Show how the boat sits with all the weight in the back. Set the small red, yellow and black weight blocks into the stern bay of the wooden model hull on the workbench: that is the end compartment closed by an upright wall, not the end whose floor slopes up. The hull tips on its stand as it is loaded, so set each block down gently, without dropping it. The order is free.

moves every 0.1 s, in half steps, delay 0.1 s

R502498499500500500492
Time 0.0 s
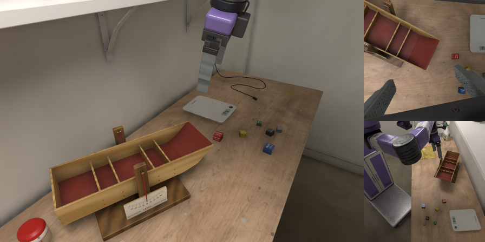C534 R516552370488596525537481591110e594488400

R507506505501504502500
R514518514501510502477
R527536527504516502500
R538552541507524505483
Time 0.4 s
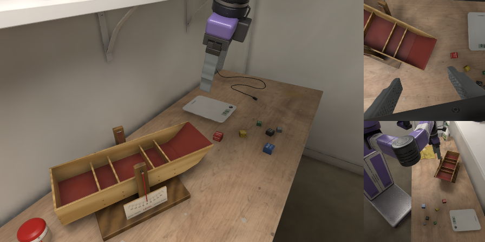C534 R518555372489596526542481589086e596489401

R544560549508530507500
R549562553508532507486
R551564554507532509500
R553564555507532509500
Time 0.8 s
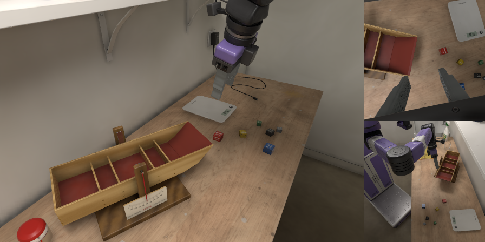C534 R527569384491594534562478576055e605495403

R553564555509532508500
R552562556510532510500
R551564554511532511500
R552564553510530513500
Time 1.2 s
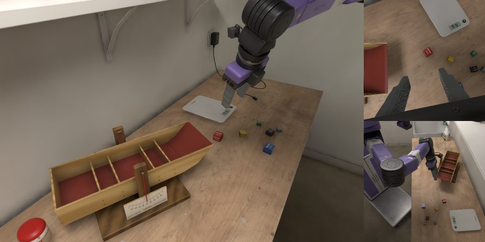C534 R539584397494591542580480556055e618505403

R549564553509530511500
R548566554510530513500
R545570554511530514500
R542570551511530514500
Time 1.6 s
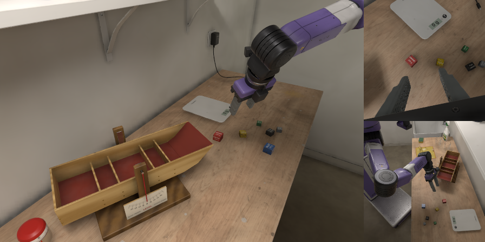C534 R549600409496587549593485535055e629517401

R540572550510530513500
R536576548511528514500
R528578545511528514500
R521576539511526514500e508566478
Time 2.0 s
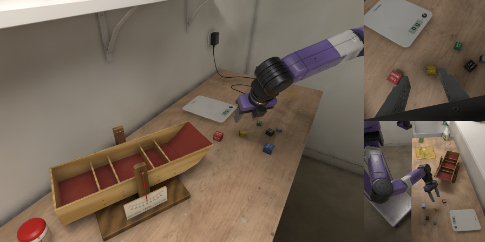C534 R558617420499583556599493512055e638532396

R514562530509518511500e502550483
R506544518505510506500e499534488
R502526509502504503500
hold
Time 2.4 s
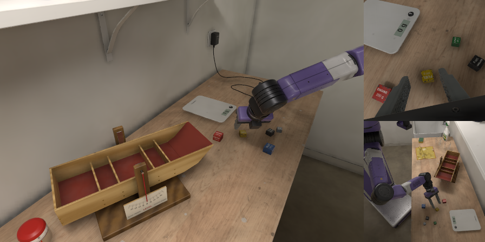C534 R560630426501580560600500499055e639544393

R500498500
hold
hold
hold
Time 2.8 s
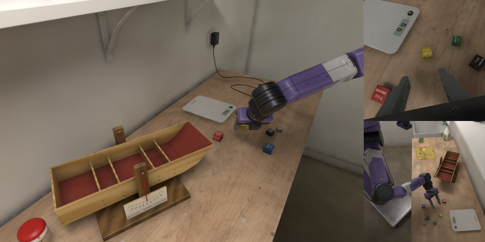C534 R560631427501580560600500499055e639544392

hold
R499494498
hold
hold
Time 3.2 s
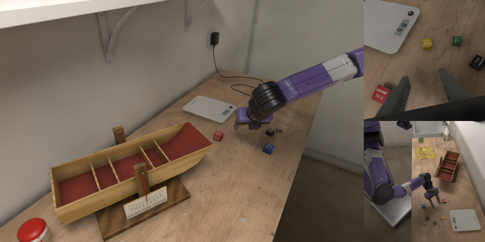C534 R560630426500580560600500499055e639544392

R503496500
R505490509500502500500
R506484521
R512488544501504502500
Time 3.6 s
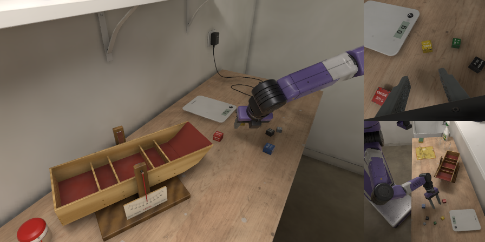C534 R560629428501580560600500499055e639544392

R516498566503506500500
R517506573502506499500e497490505
R515512567500506500500e492492506
R511516550
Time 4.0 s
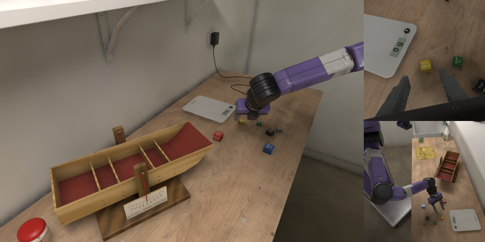C534 R564630442504579561600500494055e639542393

R507516528
R501510512
hold
hold
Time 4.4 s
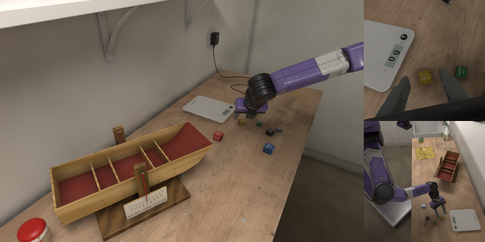C534 R565633448504579561600500493055e638542393

hold
R501508502503500500500
R501520504
R501524507
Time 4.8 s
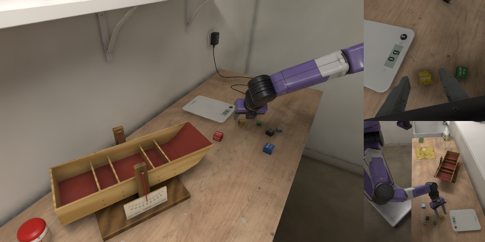C534 R565635449504579562600500493055e638543393

R501524507
R501520507
R501514504
R501506502
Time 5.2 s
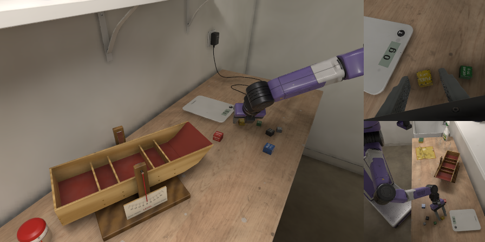C534 R565640451504579562600500493055e636547392

hold
hold
R500496500500502500460
R500496500500502500460
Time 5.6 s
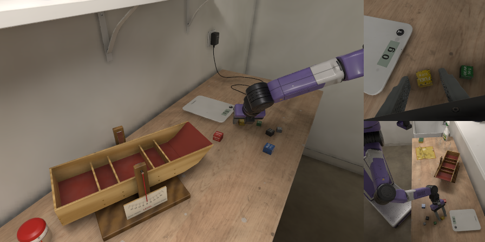C534 R565641451504579562600500493055e636547392

R500498497500500500460
R500498497500500500460
hold
hold
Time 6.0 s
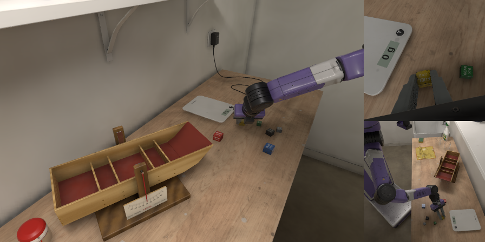C534 R565641451504579561600500493024e636547392

hold
hold
R500478497
R498454491500498500500e509470508
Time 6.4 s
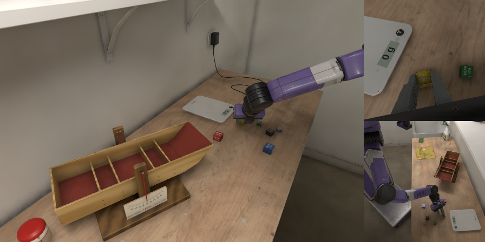C534 R565640450504579561600500493024e636547392

R487432477500496500500e510458513
R469420461500494500500e503460513
R455420449499492498500e490462516
R444426442497490500500e478466517
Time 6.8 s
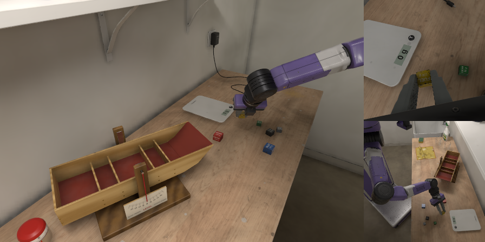C534 R560625444502579562600500496024e638540394

R435434437500490500500e466476519
R431440435500490500500e454482519
R428444435499490498500
R425448434499490498500
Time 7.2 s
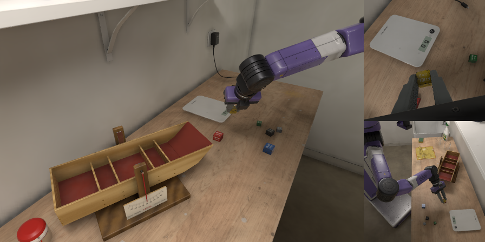C534 R546612431497579561600500504024e631534398

R422454434500490500500
R421458435498490501500
R418462435500490500500e420492512
R416464436500490500500e409488508
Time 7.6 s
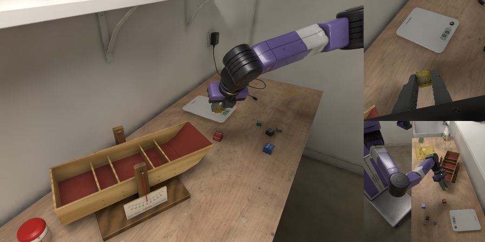C534 R529602416493580560599500512024e616533401

R415466437500490500500e405474506
R415468437500488500500e402460501
R415472437501488502500e403470493
R413474439501490502500
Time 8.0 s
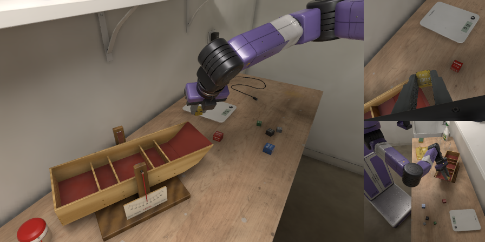C534 R510595402488580559598500521024e594527402

R412478440498490501500
R410482438498490501500
R409484439501488502500
R407486441501488502500
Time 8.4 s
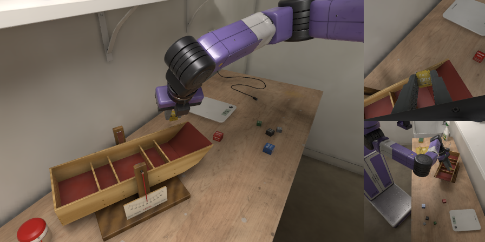C534 R490592389483580558596500528024e573526398

R409490442500490500500
R409494442500490500500
R405496445501488502500
R407498446501488502500
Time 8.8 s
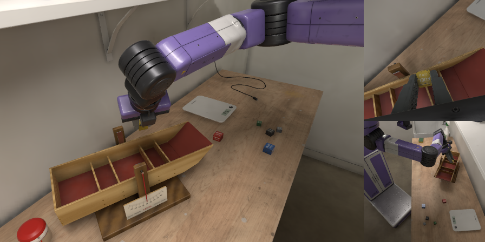C534 R469590376479580556594499535024e554526388

R406504449500488503500
R406508449501490504500
R406512452502490503500
R406518455501488502500
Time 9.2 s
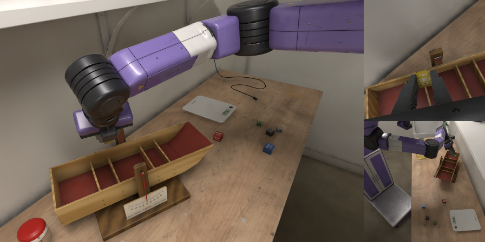C534 R447593364474580555591500542024e538526375

R411528461501488502500
R421534468502490503500
R444534481
R471530492
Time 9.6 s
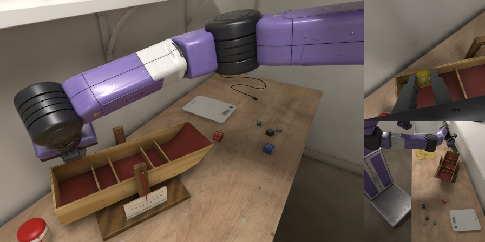C534 R428600356471579554587499549024e525530358

R490516500500498503500
hold
hold
hold
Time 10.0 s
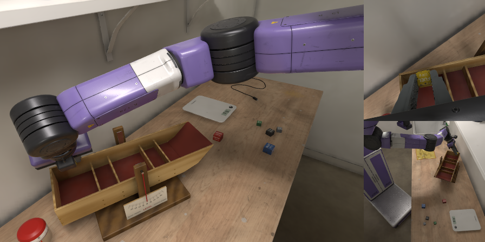C534 R426604356469579554587500549024e523532353

hold
R503496500
R504496502
hold
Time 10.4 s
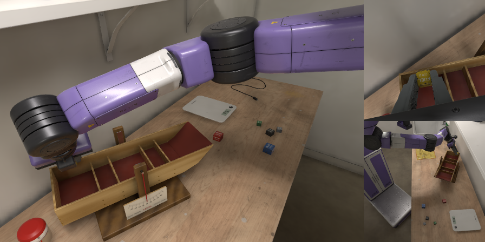C534 R426604356469579553587500549024e523532353

hold
hold
R501518502
R500540503
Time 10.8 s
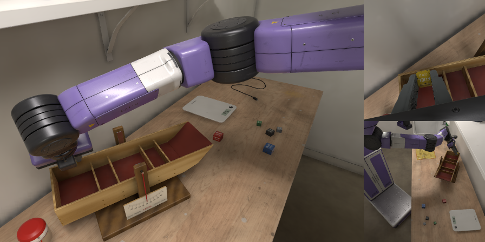C534 R426604357469579554587500549024e523532354

R500552503
R500554503
R501546502
R503532500
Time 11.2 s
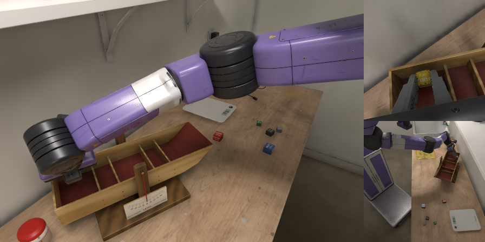C534 R425617357470579554587500549024e523538350

R503520500502500499500
R504512499502500496500
R506508501503500495500
R508508504505500493500
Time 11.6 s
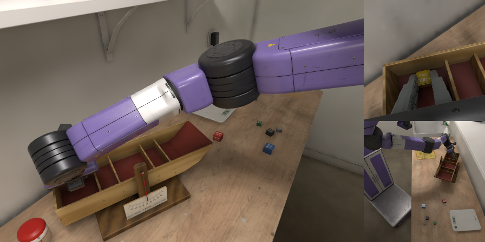C534 R425621358471579554587498549024e522541347

R510508503504500492500
R510506503504500492500
hold
R503498500502500499513
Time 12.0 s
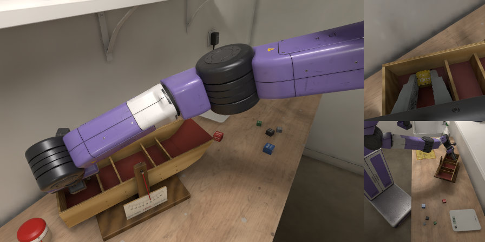C534 R427624358476579557587491549024e521542343

hold
hold
hold
hold
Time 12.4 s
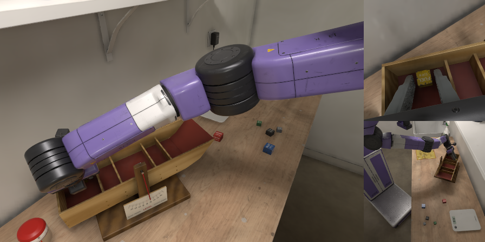C534 R427624358476578557587491549037e521542342

hold
hold
hold
hold
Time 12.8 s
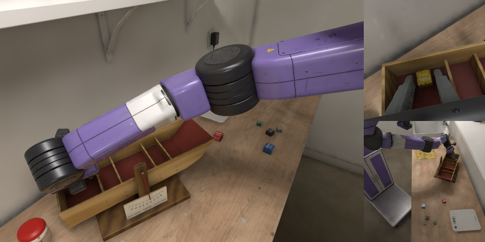C534 R427624358476578557587491549037e521542342

R502498499
hold
hold
hold
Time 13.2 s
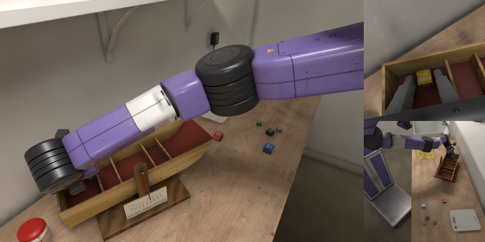C534 R427624358476578557587491549037e521542342

R504476492
R509452485
R518428484500502500500
R530416489497506500500
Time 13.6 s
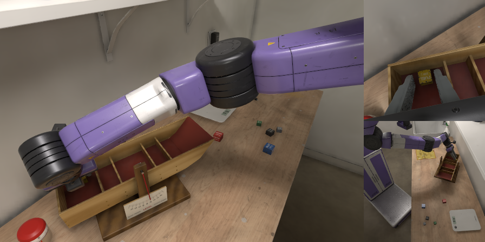C534 R428617356476578557587491549037e521540345

R551418510496514501500
R574430533493522501500
R587444546493524501500
R592454552496524501517
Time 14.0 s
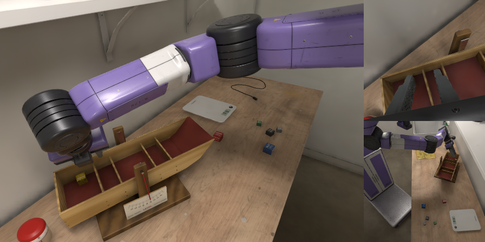C534 R440601360481580556592494539037e526532359

R596464554497526500500
R597470556497526500500e552482563
R599476554498526501500e554464562
R602480555500526500500e552452556
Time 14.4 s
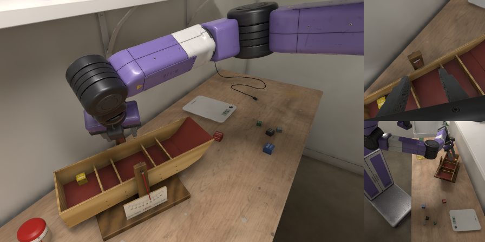C534 R461594372490581557597496522054e538528375

R602484555502526499500e548436548
R602490555502526499500e554442546
R603494553502526499500e555454541
R605496552502526499500
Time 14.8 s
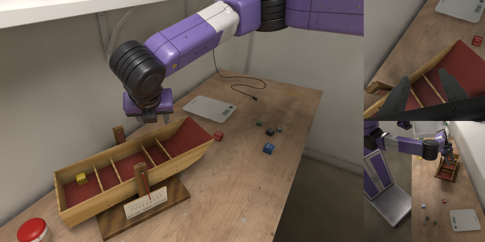C534 R483592384501581559600497504054e550516387

R605500549502526499500
R605504549502528499500
R604508548502526499500
R604510548499526498500
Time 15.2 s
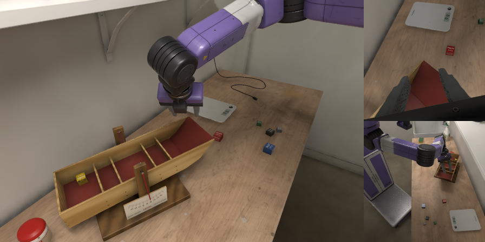C534 R502592394511580559599497486054e565513395

R603514546499526498500
R603518543498524501500
R601520540498524501500
R601524540497526500500
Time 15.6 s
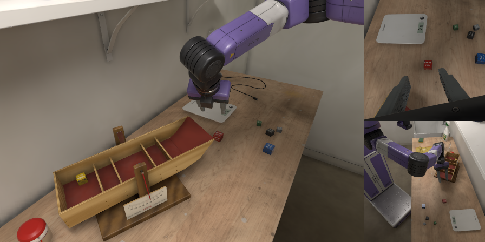C534 R528596406522581555594497466054e584515402

R599528539497526500500
R601530537498524501500
R600534536498524501500
R597538536500524503500e554464501
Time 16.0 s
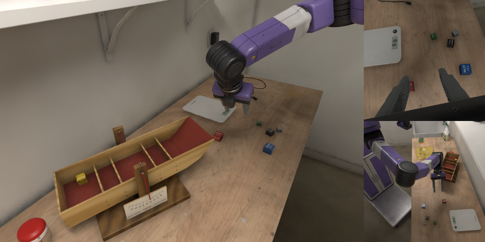C534 R550603414532582548586497449054e603518404

R594542535501524502500e550470499
R593544534503524500500
R590554531503524500500
R586558531504524499500
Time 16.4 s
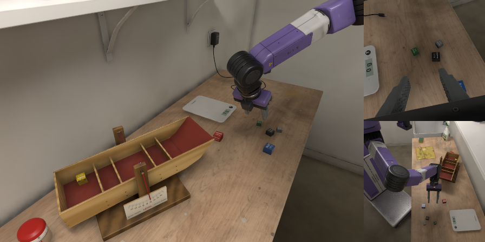C534 R571614422540582542575498433054e616516404

R575564527504522499500
R564564523504520499500
R544554516503512498500e523550487
R523540510e522550485
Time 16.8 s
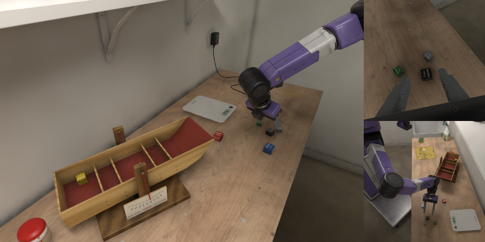C534 R586629429547580537563499422054e625525401

R508520504e511530491
R503504500
hold
hold
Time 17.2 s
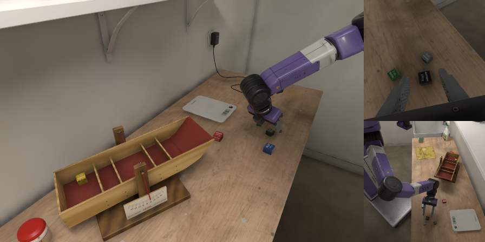C534 R588633430547580537563499422054e627532400

hold
hold
R498498497
hold
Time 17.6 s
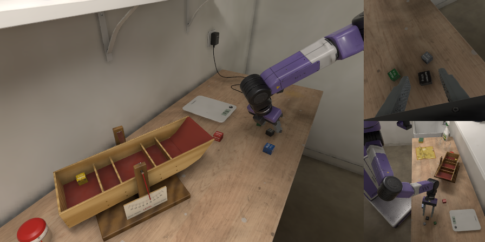C534 R588633430547580538563499422054e627532400

hold
hold
R504508502
R507520505
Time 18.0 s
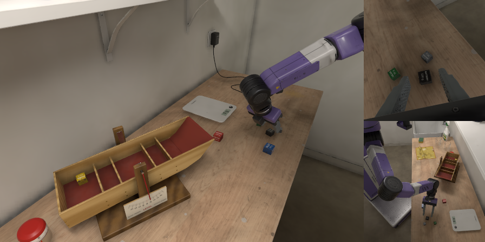C534 R588633430547580538563500422054e627532400

R507526505501500502500
R507524505
R508520504
R504514502
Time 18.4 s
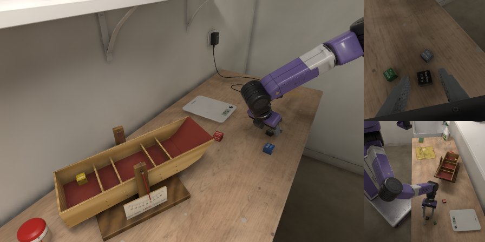C534 R590639431547580538562500422054e627535399

R503506500
hold
hold
R499498498500500500460
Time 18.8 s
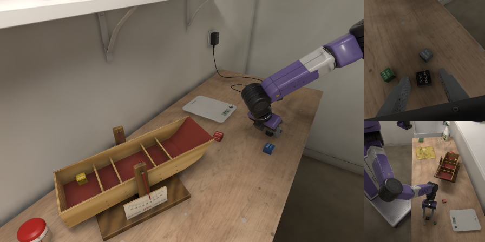C534 R590641431547580538563500422054e627537398

R499498498500500500460
R500496500500500500460
R500496500500500500460
R502498499500500500475
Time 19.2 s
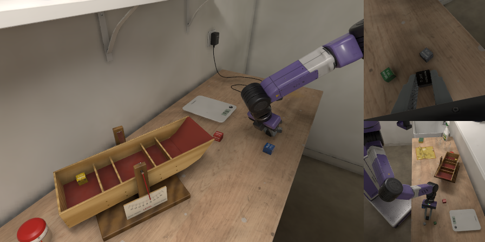C534 R590641431547580538563500422024e627537398

hold
hold
hold
hold
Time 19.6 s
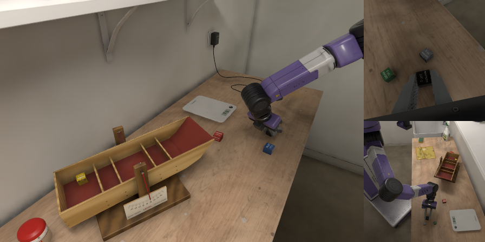C534 R590641431547580538563500422024e627537398

hold
R498478497
R492456493
R472438484498494501500
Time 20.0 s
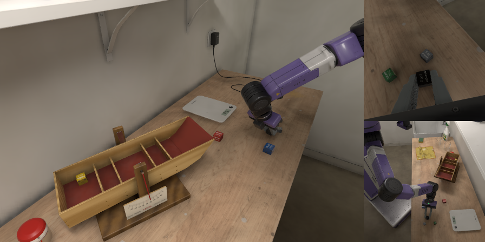C534 R590639431547580538563500422024e628536399

R450428473496486501500
R433428464496480501500
R425434460496478501500
R422438460494478499500
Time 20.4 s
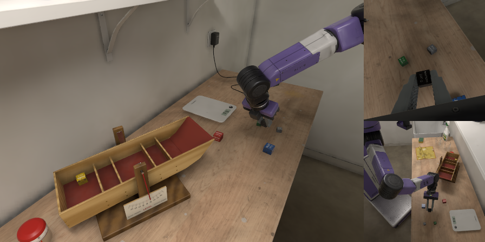C534 R580625426542581540570499429024e625528401

R418442458496478498500
R417444456499478498500e435474511
R415448457500478500500e431470509
R414452456500476500500e427478504
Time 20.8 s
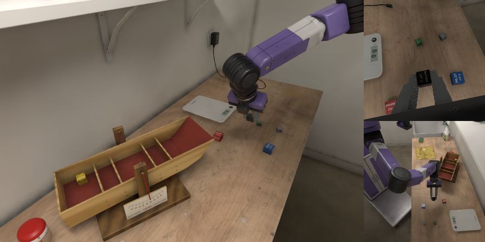C534 R559611415534582546583497444024e614522403

R413454454500476497500
R411456455503478498500
R411458455503478498500e407466492
R410462454503476498500e403452487
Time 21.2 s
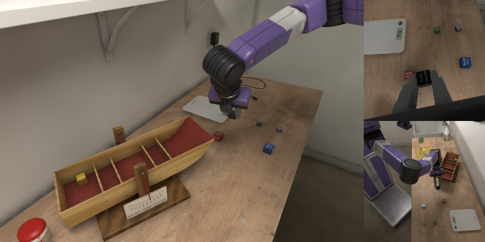C534 R540601405527581552591496459024e597517404

R409466452502476499500
R408468451500476500500
R408470451501476502500
R406472452501476502500
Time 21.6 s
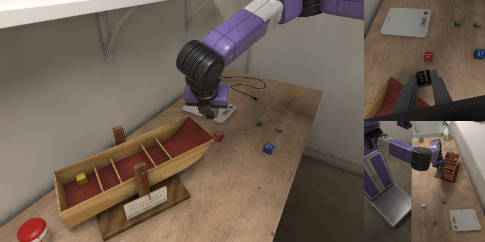C534 R519594395517580557597495477024e577510400

R408476451500476500500
R406480449498476501500
R403484449498476501500
R403488449498476501500
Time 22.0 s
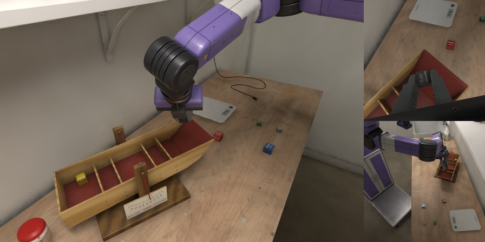C534 R498590384507581559600495495024e560509393

R405492448496476501500
R406494449496476501500
R406498449498476501500
R405502448498476501500
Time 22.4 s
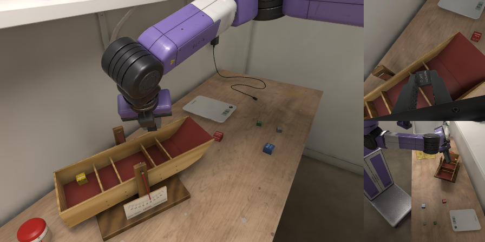C534 R476589372497582557599495513024e546509383

R406506449500476500500
R406512449500476500500
R406516452503476500500
R407522454504476502500e456556441
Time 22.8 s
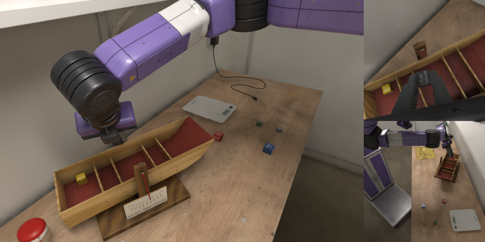C534 R454592361488582555595494530024e533512371

R411530455506476501500e462568439
R421542461506478501500
R429544465506480501500
R453542479504488502500e472522445
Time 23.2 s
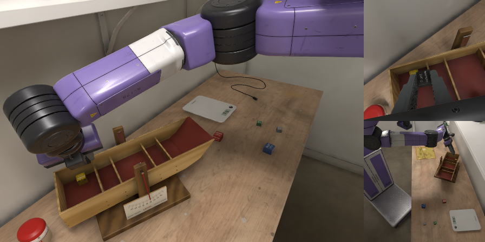C534 R435600352479581556589492546024e523523356

R477536493
R493518501
hold
hold
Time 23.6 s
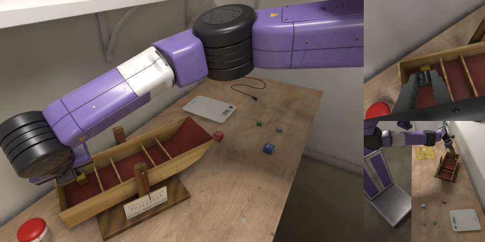C534 R430607350477580556587492549024e519527347

hold
hold
hold
hold
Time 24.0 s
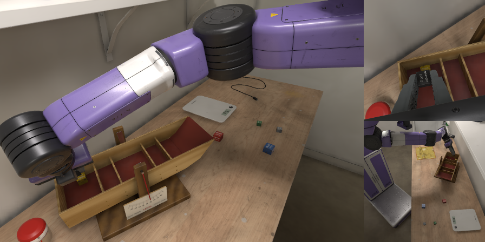C534 R430607350477580556587492549024e519527348

R506496501
hold
R503496500
hold
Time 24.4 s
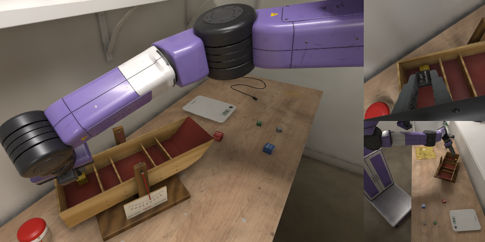C534 R430607350477580556587492548024e519527348

R501508502
R501526504
R502542506502498499500
R502552506
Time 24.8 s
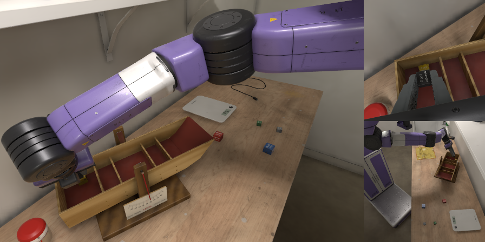C534 R430611351477580556587491548024e519529347

R505552506
R505540503
R506526501
R506514501
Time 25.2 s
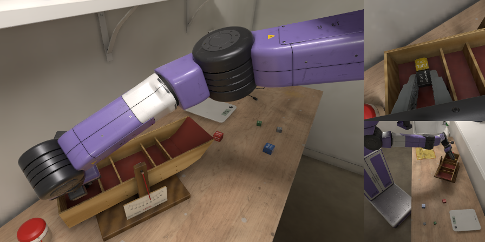C534 R430622352477580556587491549024e520536344

R506510501502500496500
R507508502503500495500
R508506501505500493500
R509504505505500493500
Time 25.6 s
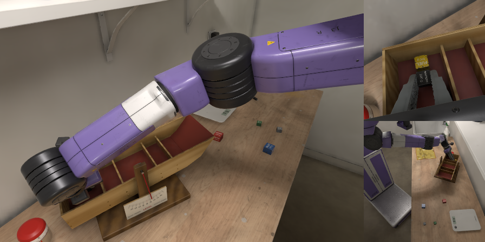C534 R431625352479579557586487549024e519538342

R507504502503500495500
R506500501502500496500
R504498499500500497513
R503496500500500500500
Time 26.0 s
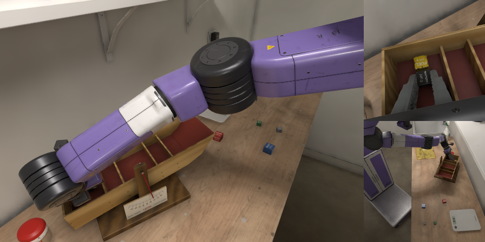C534 R432627353482579559586483549024e519539339

hold
hold
R502498499
hold
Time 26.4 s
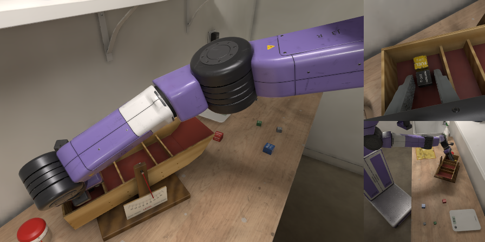C534 R432626353482579559586483549037e519539339

hold
hold
R502478493
R504456486
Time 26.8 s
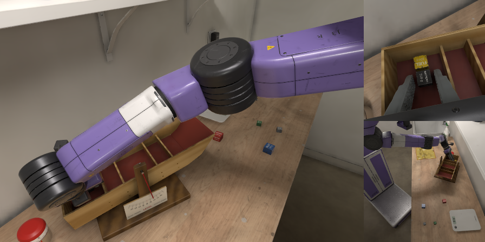C534 R432626353482579559586483549037e519539339

R510432487
R521418494500498500500
R537414514498496501500
R551418536496494501500
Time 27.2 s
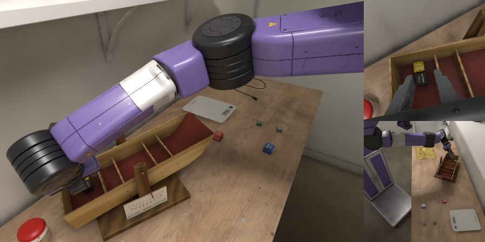C534 R434614351481579559585483549037e519531346

R561426548496492501500
R568434551497492500514
R572440553498492501500
R573444554498490501516
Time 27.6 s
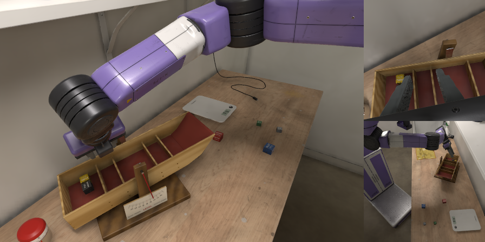C534 R449596361476580555582486556051e530519368

R577452556498490501500
R580458556498492501500
R582462555498492501500
R585468555498492501500e597462558
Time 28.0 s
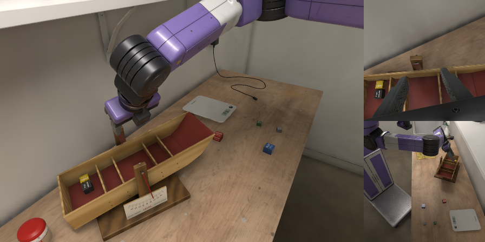C534 R463587372471580553578488561061e549510385

R587476556498492501500
R587480556497492502500
R587488556497492502500
R589494555498490501500
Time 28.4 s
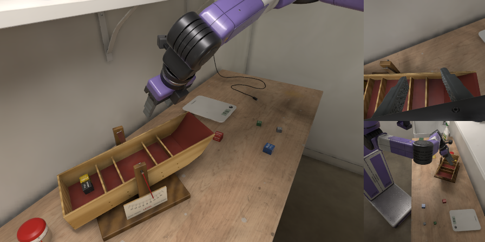C534 R484582386465580549574491567061e572503398

R591502553498490501500e623488523
R589510552497492502500e624490514
R587518551497492502500e623498507
R585526550497490502500e621504499
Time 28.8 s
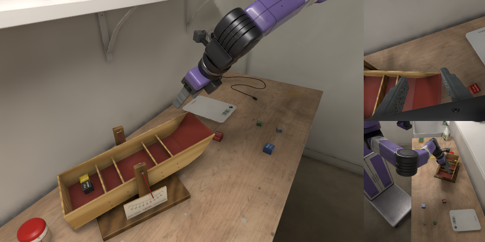C534 R504583398461580545569493572061e599501403

R584534548497490502500e618510491
R583542547498492501500e606516485
R578552543497492500500e593518482
R569560542496490501500e581526480
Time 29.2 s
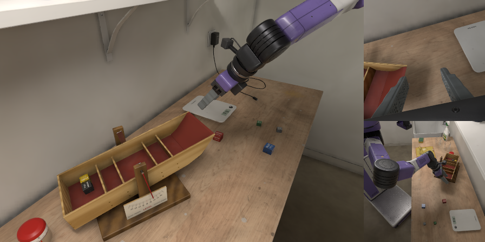C534 R522592409457580541564495577061e625503402

R561568538497490502500e571536480
R554576536497492502500e555542482
R542584533498492501500
R530590532500490503500e544598475
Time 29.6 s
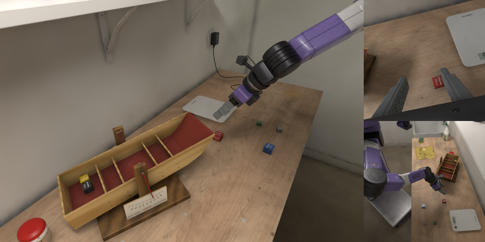C534 R535609418453581536558498581061e640511398

R515592526500492503500e539614472
R505586519500494503500e516602475
R496566514498496501500e500572484
R493544508e491546492
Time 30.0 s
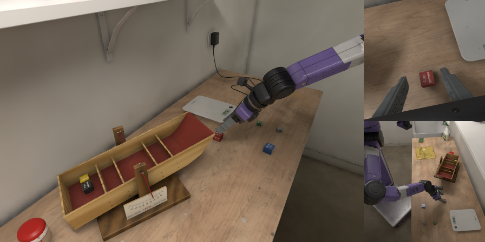C534 R537629424449580532553500585061e646532393

R494520502e493520498
Re499506498
hold
R502496499
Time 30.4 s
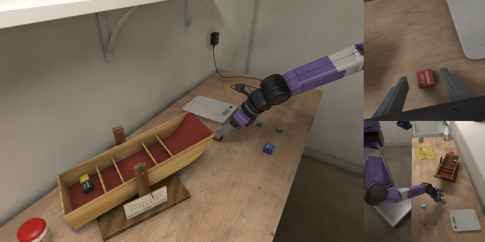C534 R536633425449580531553500585061e645538392

hold
hold
R499498498
hold
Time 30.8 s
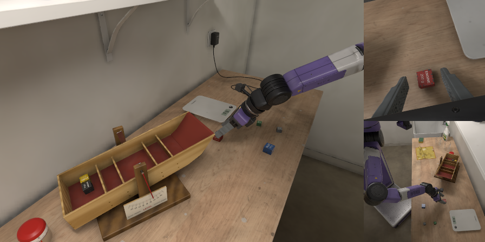C534 R536633425449580532553500585061e645538392

R499498498
hold
hold
R497508500
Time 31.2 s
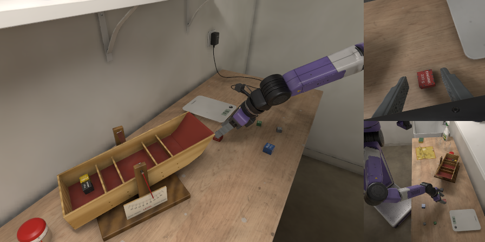C534 R536633424449580532553500585061e645538392

R494520502e497528492
R492524503e497540487
R492524503501500502500
R492520503
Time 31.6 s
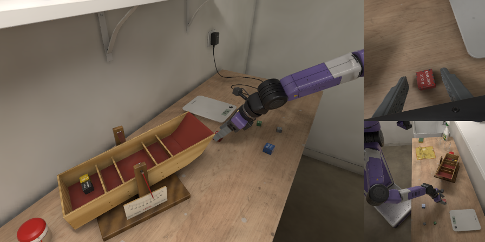C534 R535638425449580531553500585061e644543390

R494514502
R497506500
hold
hold
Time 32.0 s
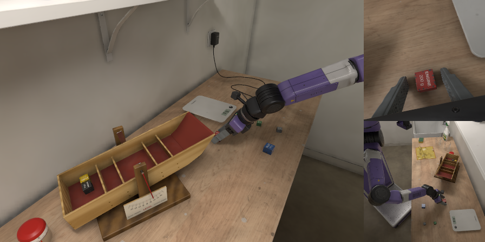C534 R534641426449580532553500585061e643547389

R500496500500500500460
R500496500500500500460
R500498500500500500460
R500498497500500500462
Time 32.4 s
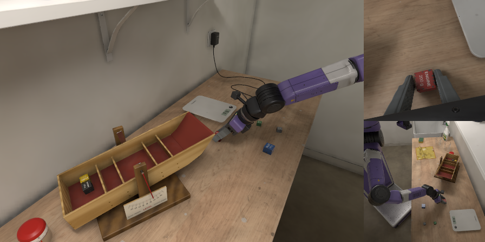C534 R534641426449580532553500585031e643547389

hold
hold
hold
hold
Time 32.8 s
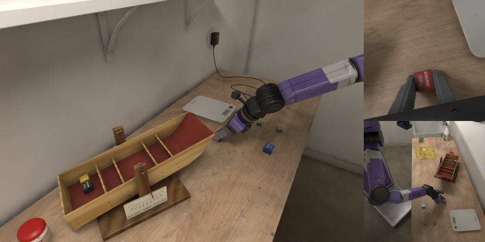C534 R534641426449580532553500585031e643547389

R503478498
R505452496
R505422493502502499500e516452510
R503404488500506497500e517444512
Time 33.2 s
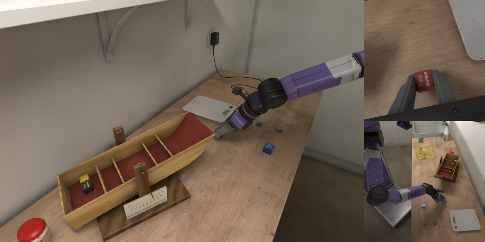C534 R535634425449580532553500585031e645544390

R495396478500508497500e506446513
R485394471503508498500e497450515
R471398464503510498500e482458519
R459404458502510499500e460466524
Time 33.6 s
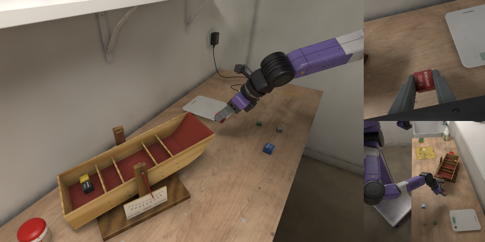C534 R533614421452580536557498582031e647532392

R450412453503510498500e445476528
R442422446503508498500e430480530
R434432442503508500500e414484530
R427440440504510499500e397486531
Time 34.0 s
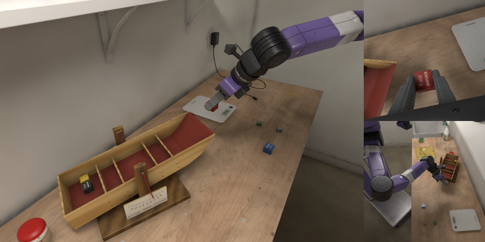C534 R521594409457580541564495577031e635526398

R425450437503510498500e380486526
R422458437503510498500e374488518
R419468436503510498500e368496507
R417476433503508498500e364498495
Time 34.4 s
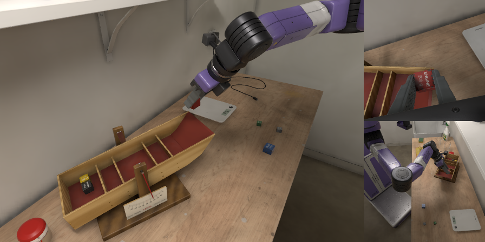C534 R504584396461580546569493572031e610523403

R417482433502508499500e364500483
R417488433502510499500e366502473
R417494433503510498500e369504463
R417500433503508498500e377506454
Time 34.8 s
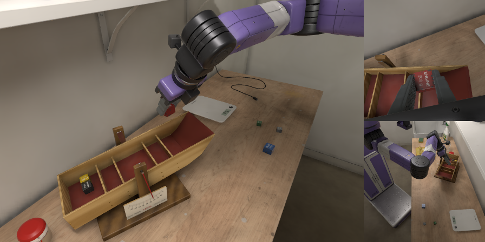C534 R488581383466580549574491567031e580523400

R415506435502508499500e387508447
R416512436502510499500e390502439
R419518436502510499500e393482432
R419522436503508500500e400486426
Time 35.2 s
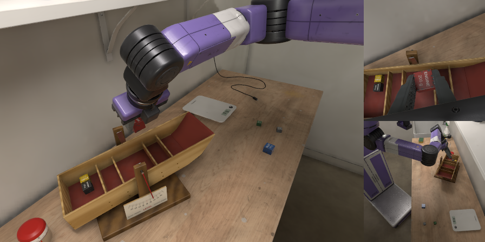C534 R469584369472580552578488561031e553524388

R419526439503508500500
R423534441502508499500
R424540443502508499500
R427546446503508500500
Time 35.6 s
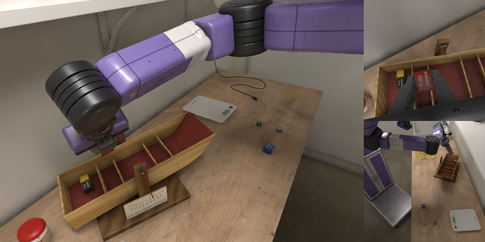C534 R448592354478580556583485554031e533525369

R434556452503506500500
R445560462503506500500
R464554477
R483540491
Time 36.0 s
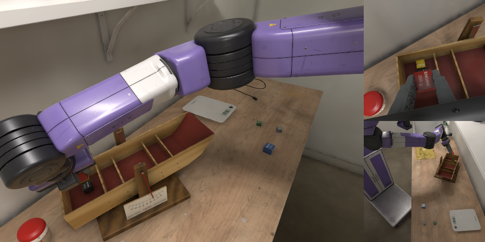C534 R435604345482579558586483549031e520532347

R496520501
R501504502501500502500
hold
hold
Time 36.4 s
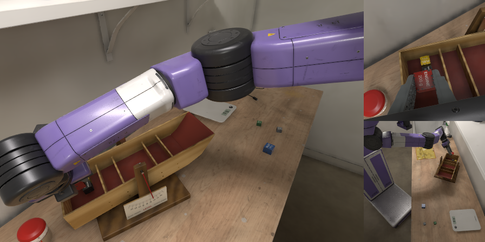C534 R433610343482579559586483549031e518535342

R503496500
hold
hold
hold
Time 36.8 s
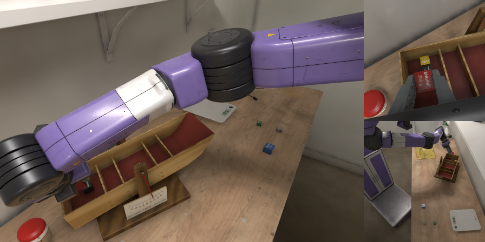C534 R433610344482578559586483549031e518535342

R504494499
hold
R503496500
hold
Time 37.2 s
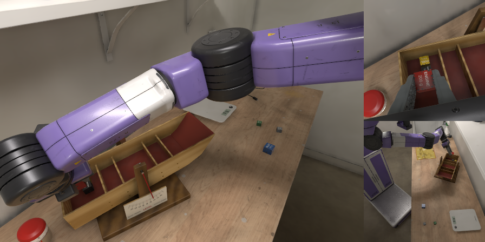C534 R433610344482578559586483549031e519535342

R503506500
R504520505
R505536509
R507548509
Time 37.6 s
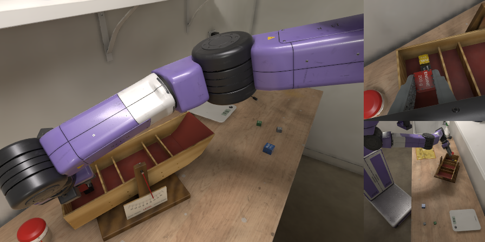C534 R433614345482578559586483548031e519536342

R508550507
R508540504
R507528502
R506518501
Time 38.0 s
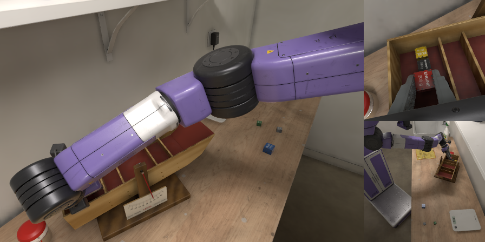C534 R435624346482578559586483548031e520542340

R506510501500498497500
R507506502502500496500
R507504502503500495500
R510504503504500492500
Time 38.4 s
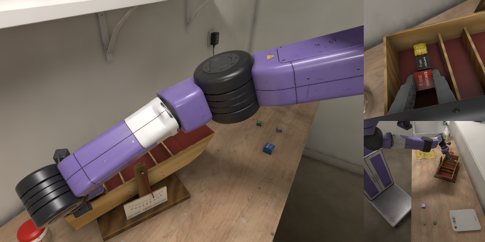C534 R435627347483578560585481549031e520544339

R511506504505500491500
R511506504507500492500
R511506504507500492500
R511506504504500492500
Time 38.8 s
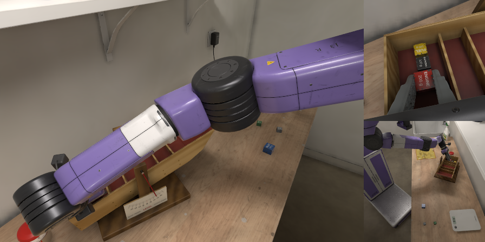C534 R437630348488577563584473548031e519545335

R508502501503500495500
hold
R503496500
hold
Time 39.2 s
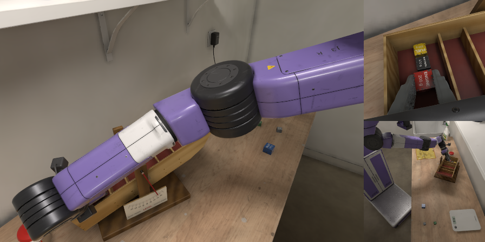C534 R438631348491576565583470547031e519546332

hold
R502498499500500500513
hold
hold
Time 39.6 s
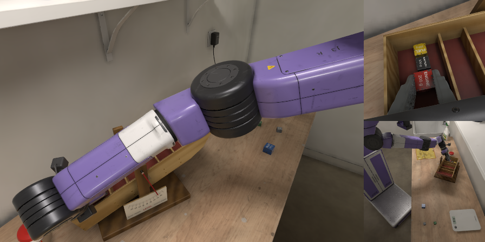C534 R438631348491576564583470547034e519546332

hold
R501488494500500500504
R494474487
R489452473
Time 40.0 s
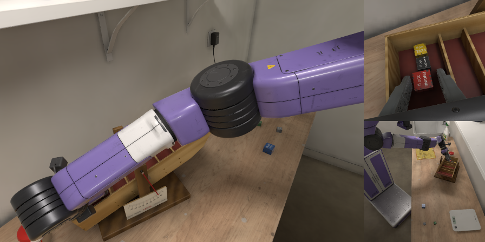C534 R438629347491576564583470547048e518546331

R489430463
R492416458
R498408456
R501408456500500500507
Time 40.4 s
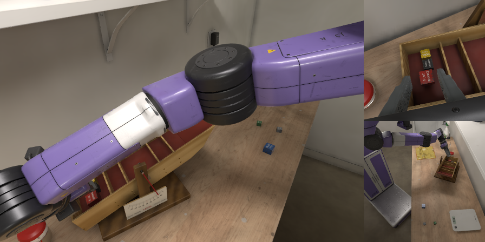C534 R436617340491576564583470547048e516539330

R505412458
R506424465499502498522
R505446473
R503468485502500499500
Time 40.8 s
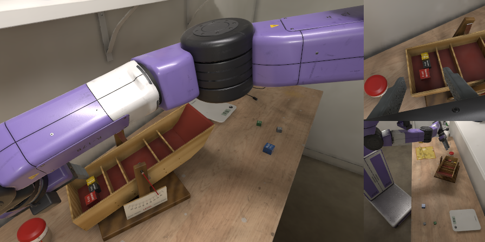C534 R436598331491576564583470547070e514529331

R505484493
hold
hold
hold
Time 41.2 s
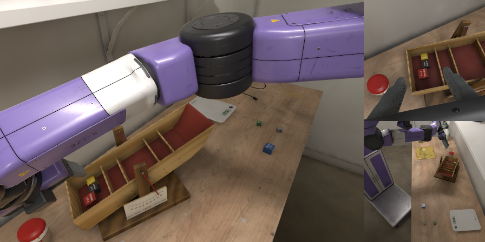C534 R436594329491576564583469547070e513527330

R502498499
hold
hold
hold
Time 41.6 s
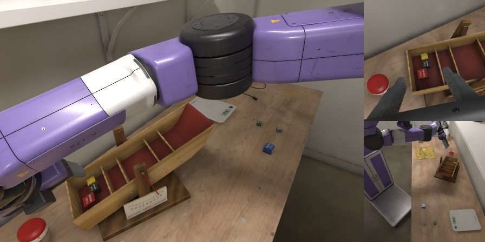C534 R436594329491576564583469547070e513527330

hold
hold
hold
hold
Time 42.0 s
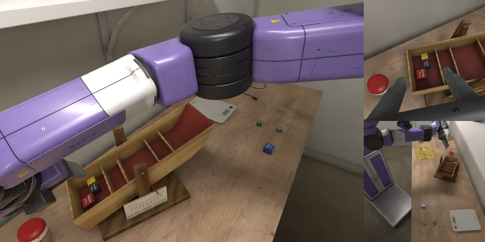C534 R436594329491576565583469547070e513527330

hold
hold
hold
hold
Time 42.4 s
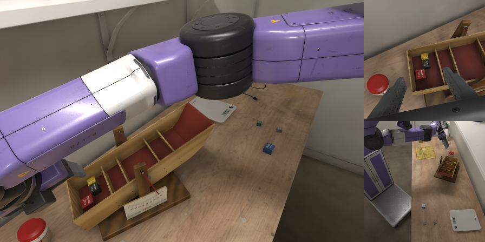C534 R436594329491576564583469547070e513527330

hold
hold
hold
hold
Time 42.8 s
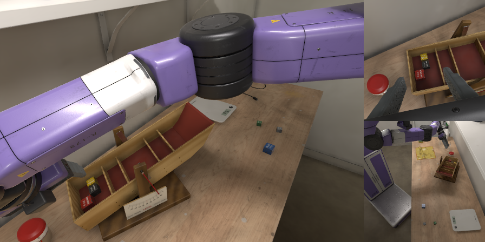C534 R436594329491576564583469547070e513527330

hold
hold
hold
hold
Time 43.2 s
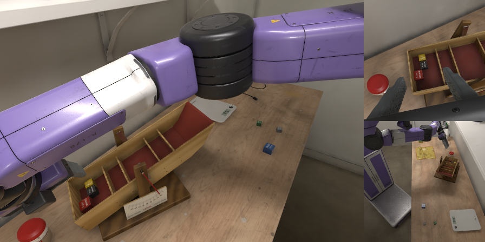C534 R436594329491576564583469547070e513527330

hold
hold
hold
hold
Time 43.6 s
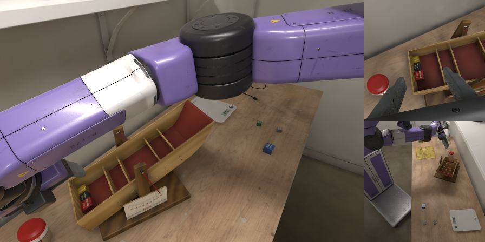C534 R436594329491576564583469547070e513527330

hold
hold
hold
hold
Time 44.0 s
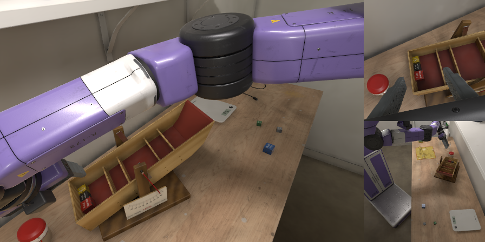C534 R436594329491576564583469547070e513527330

hold
hold
hold
hold
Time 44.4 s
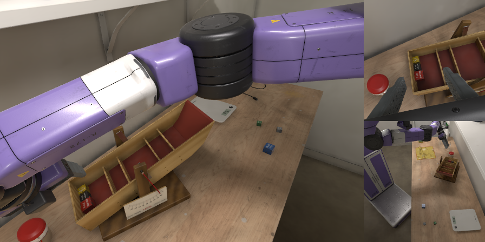C534 R436594329491576564583469547070e513527330

hold
hold
hold
hold
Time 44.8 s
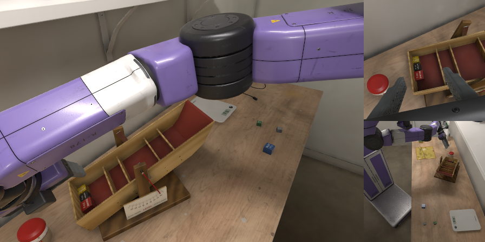C534 R436594329491576564583469547070e513527330

done
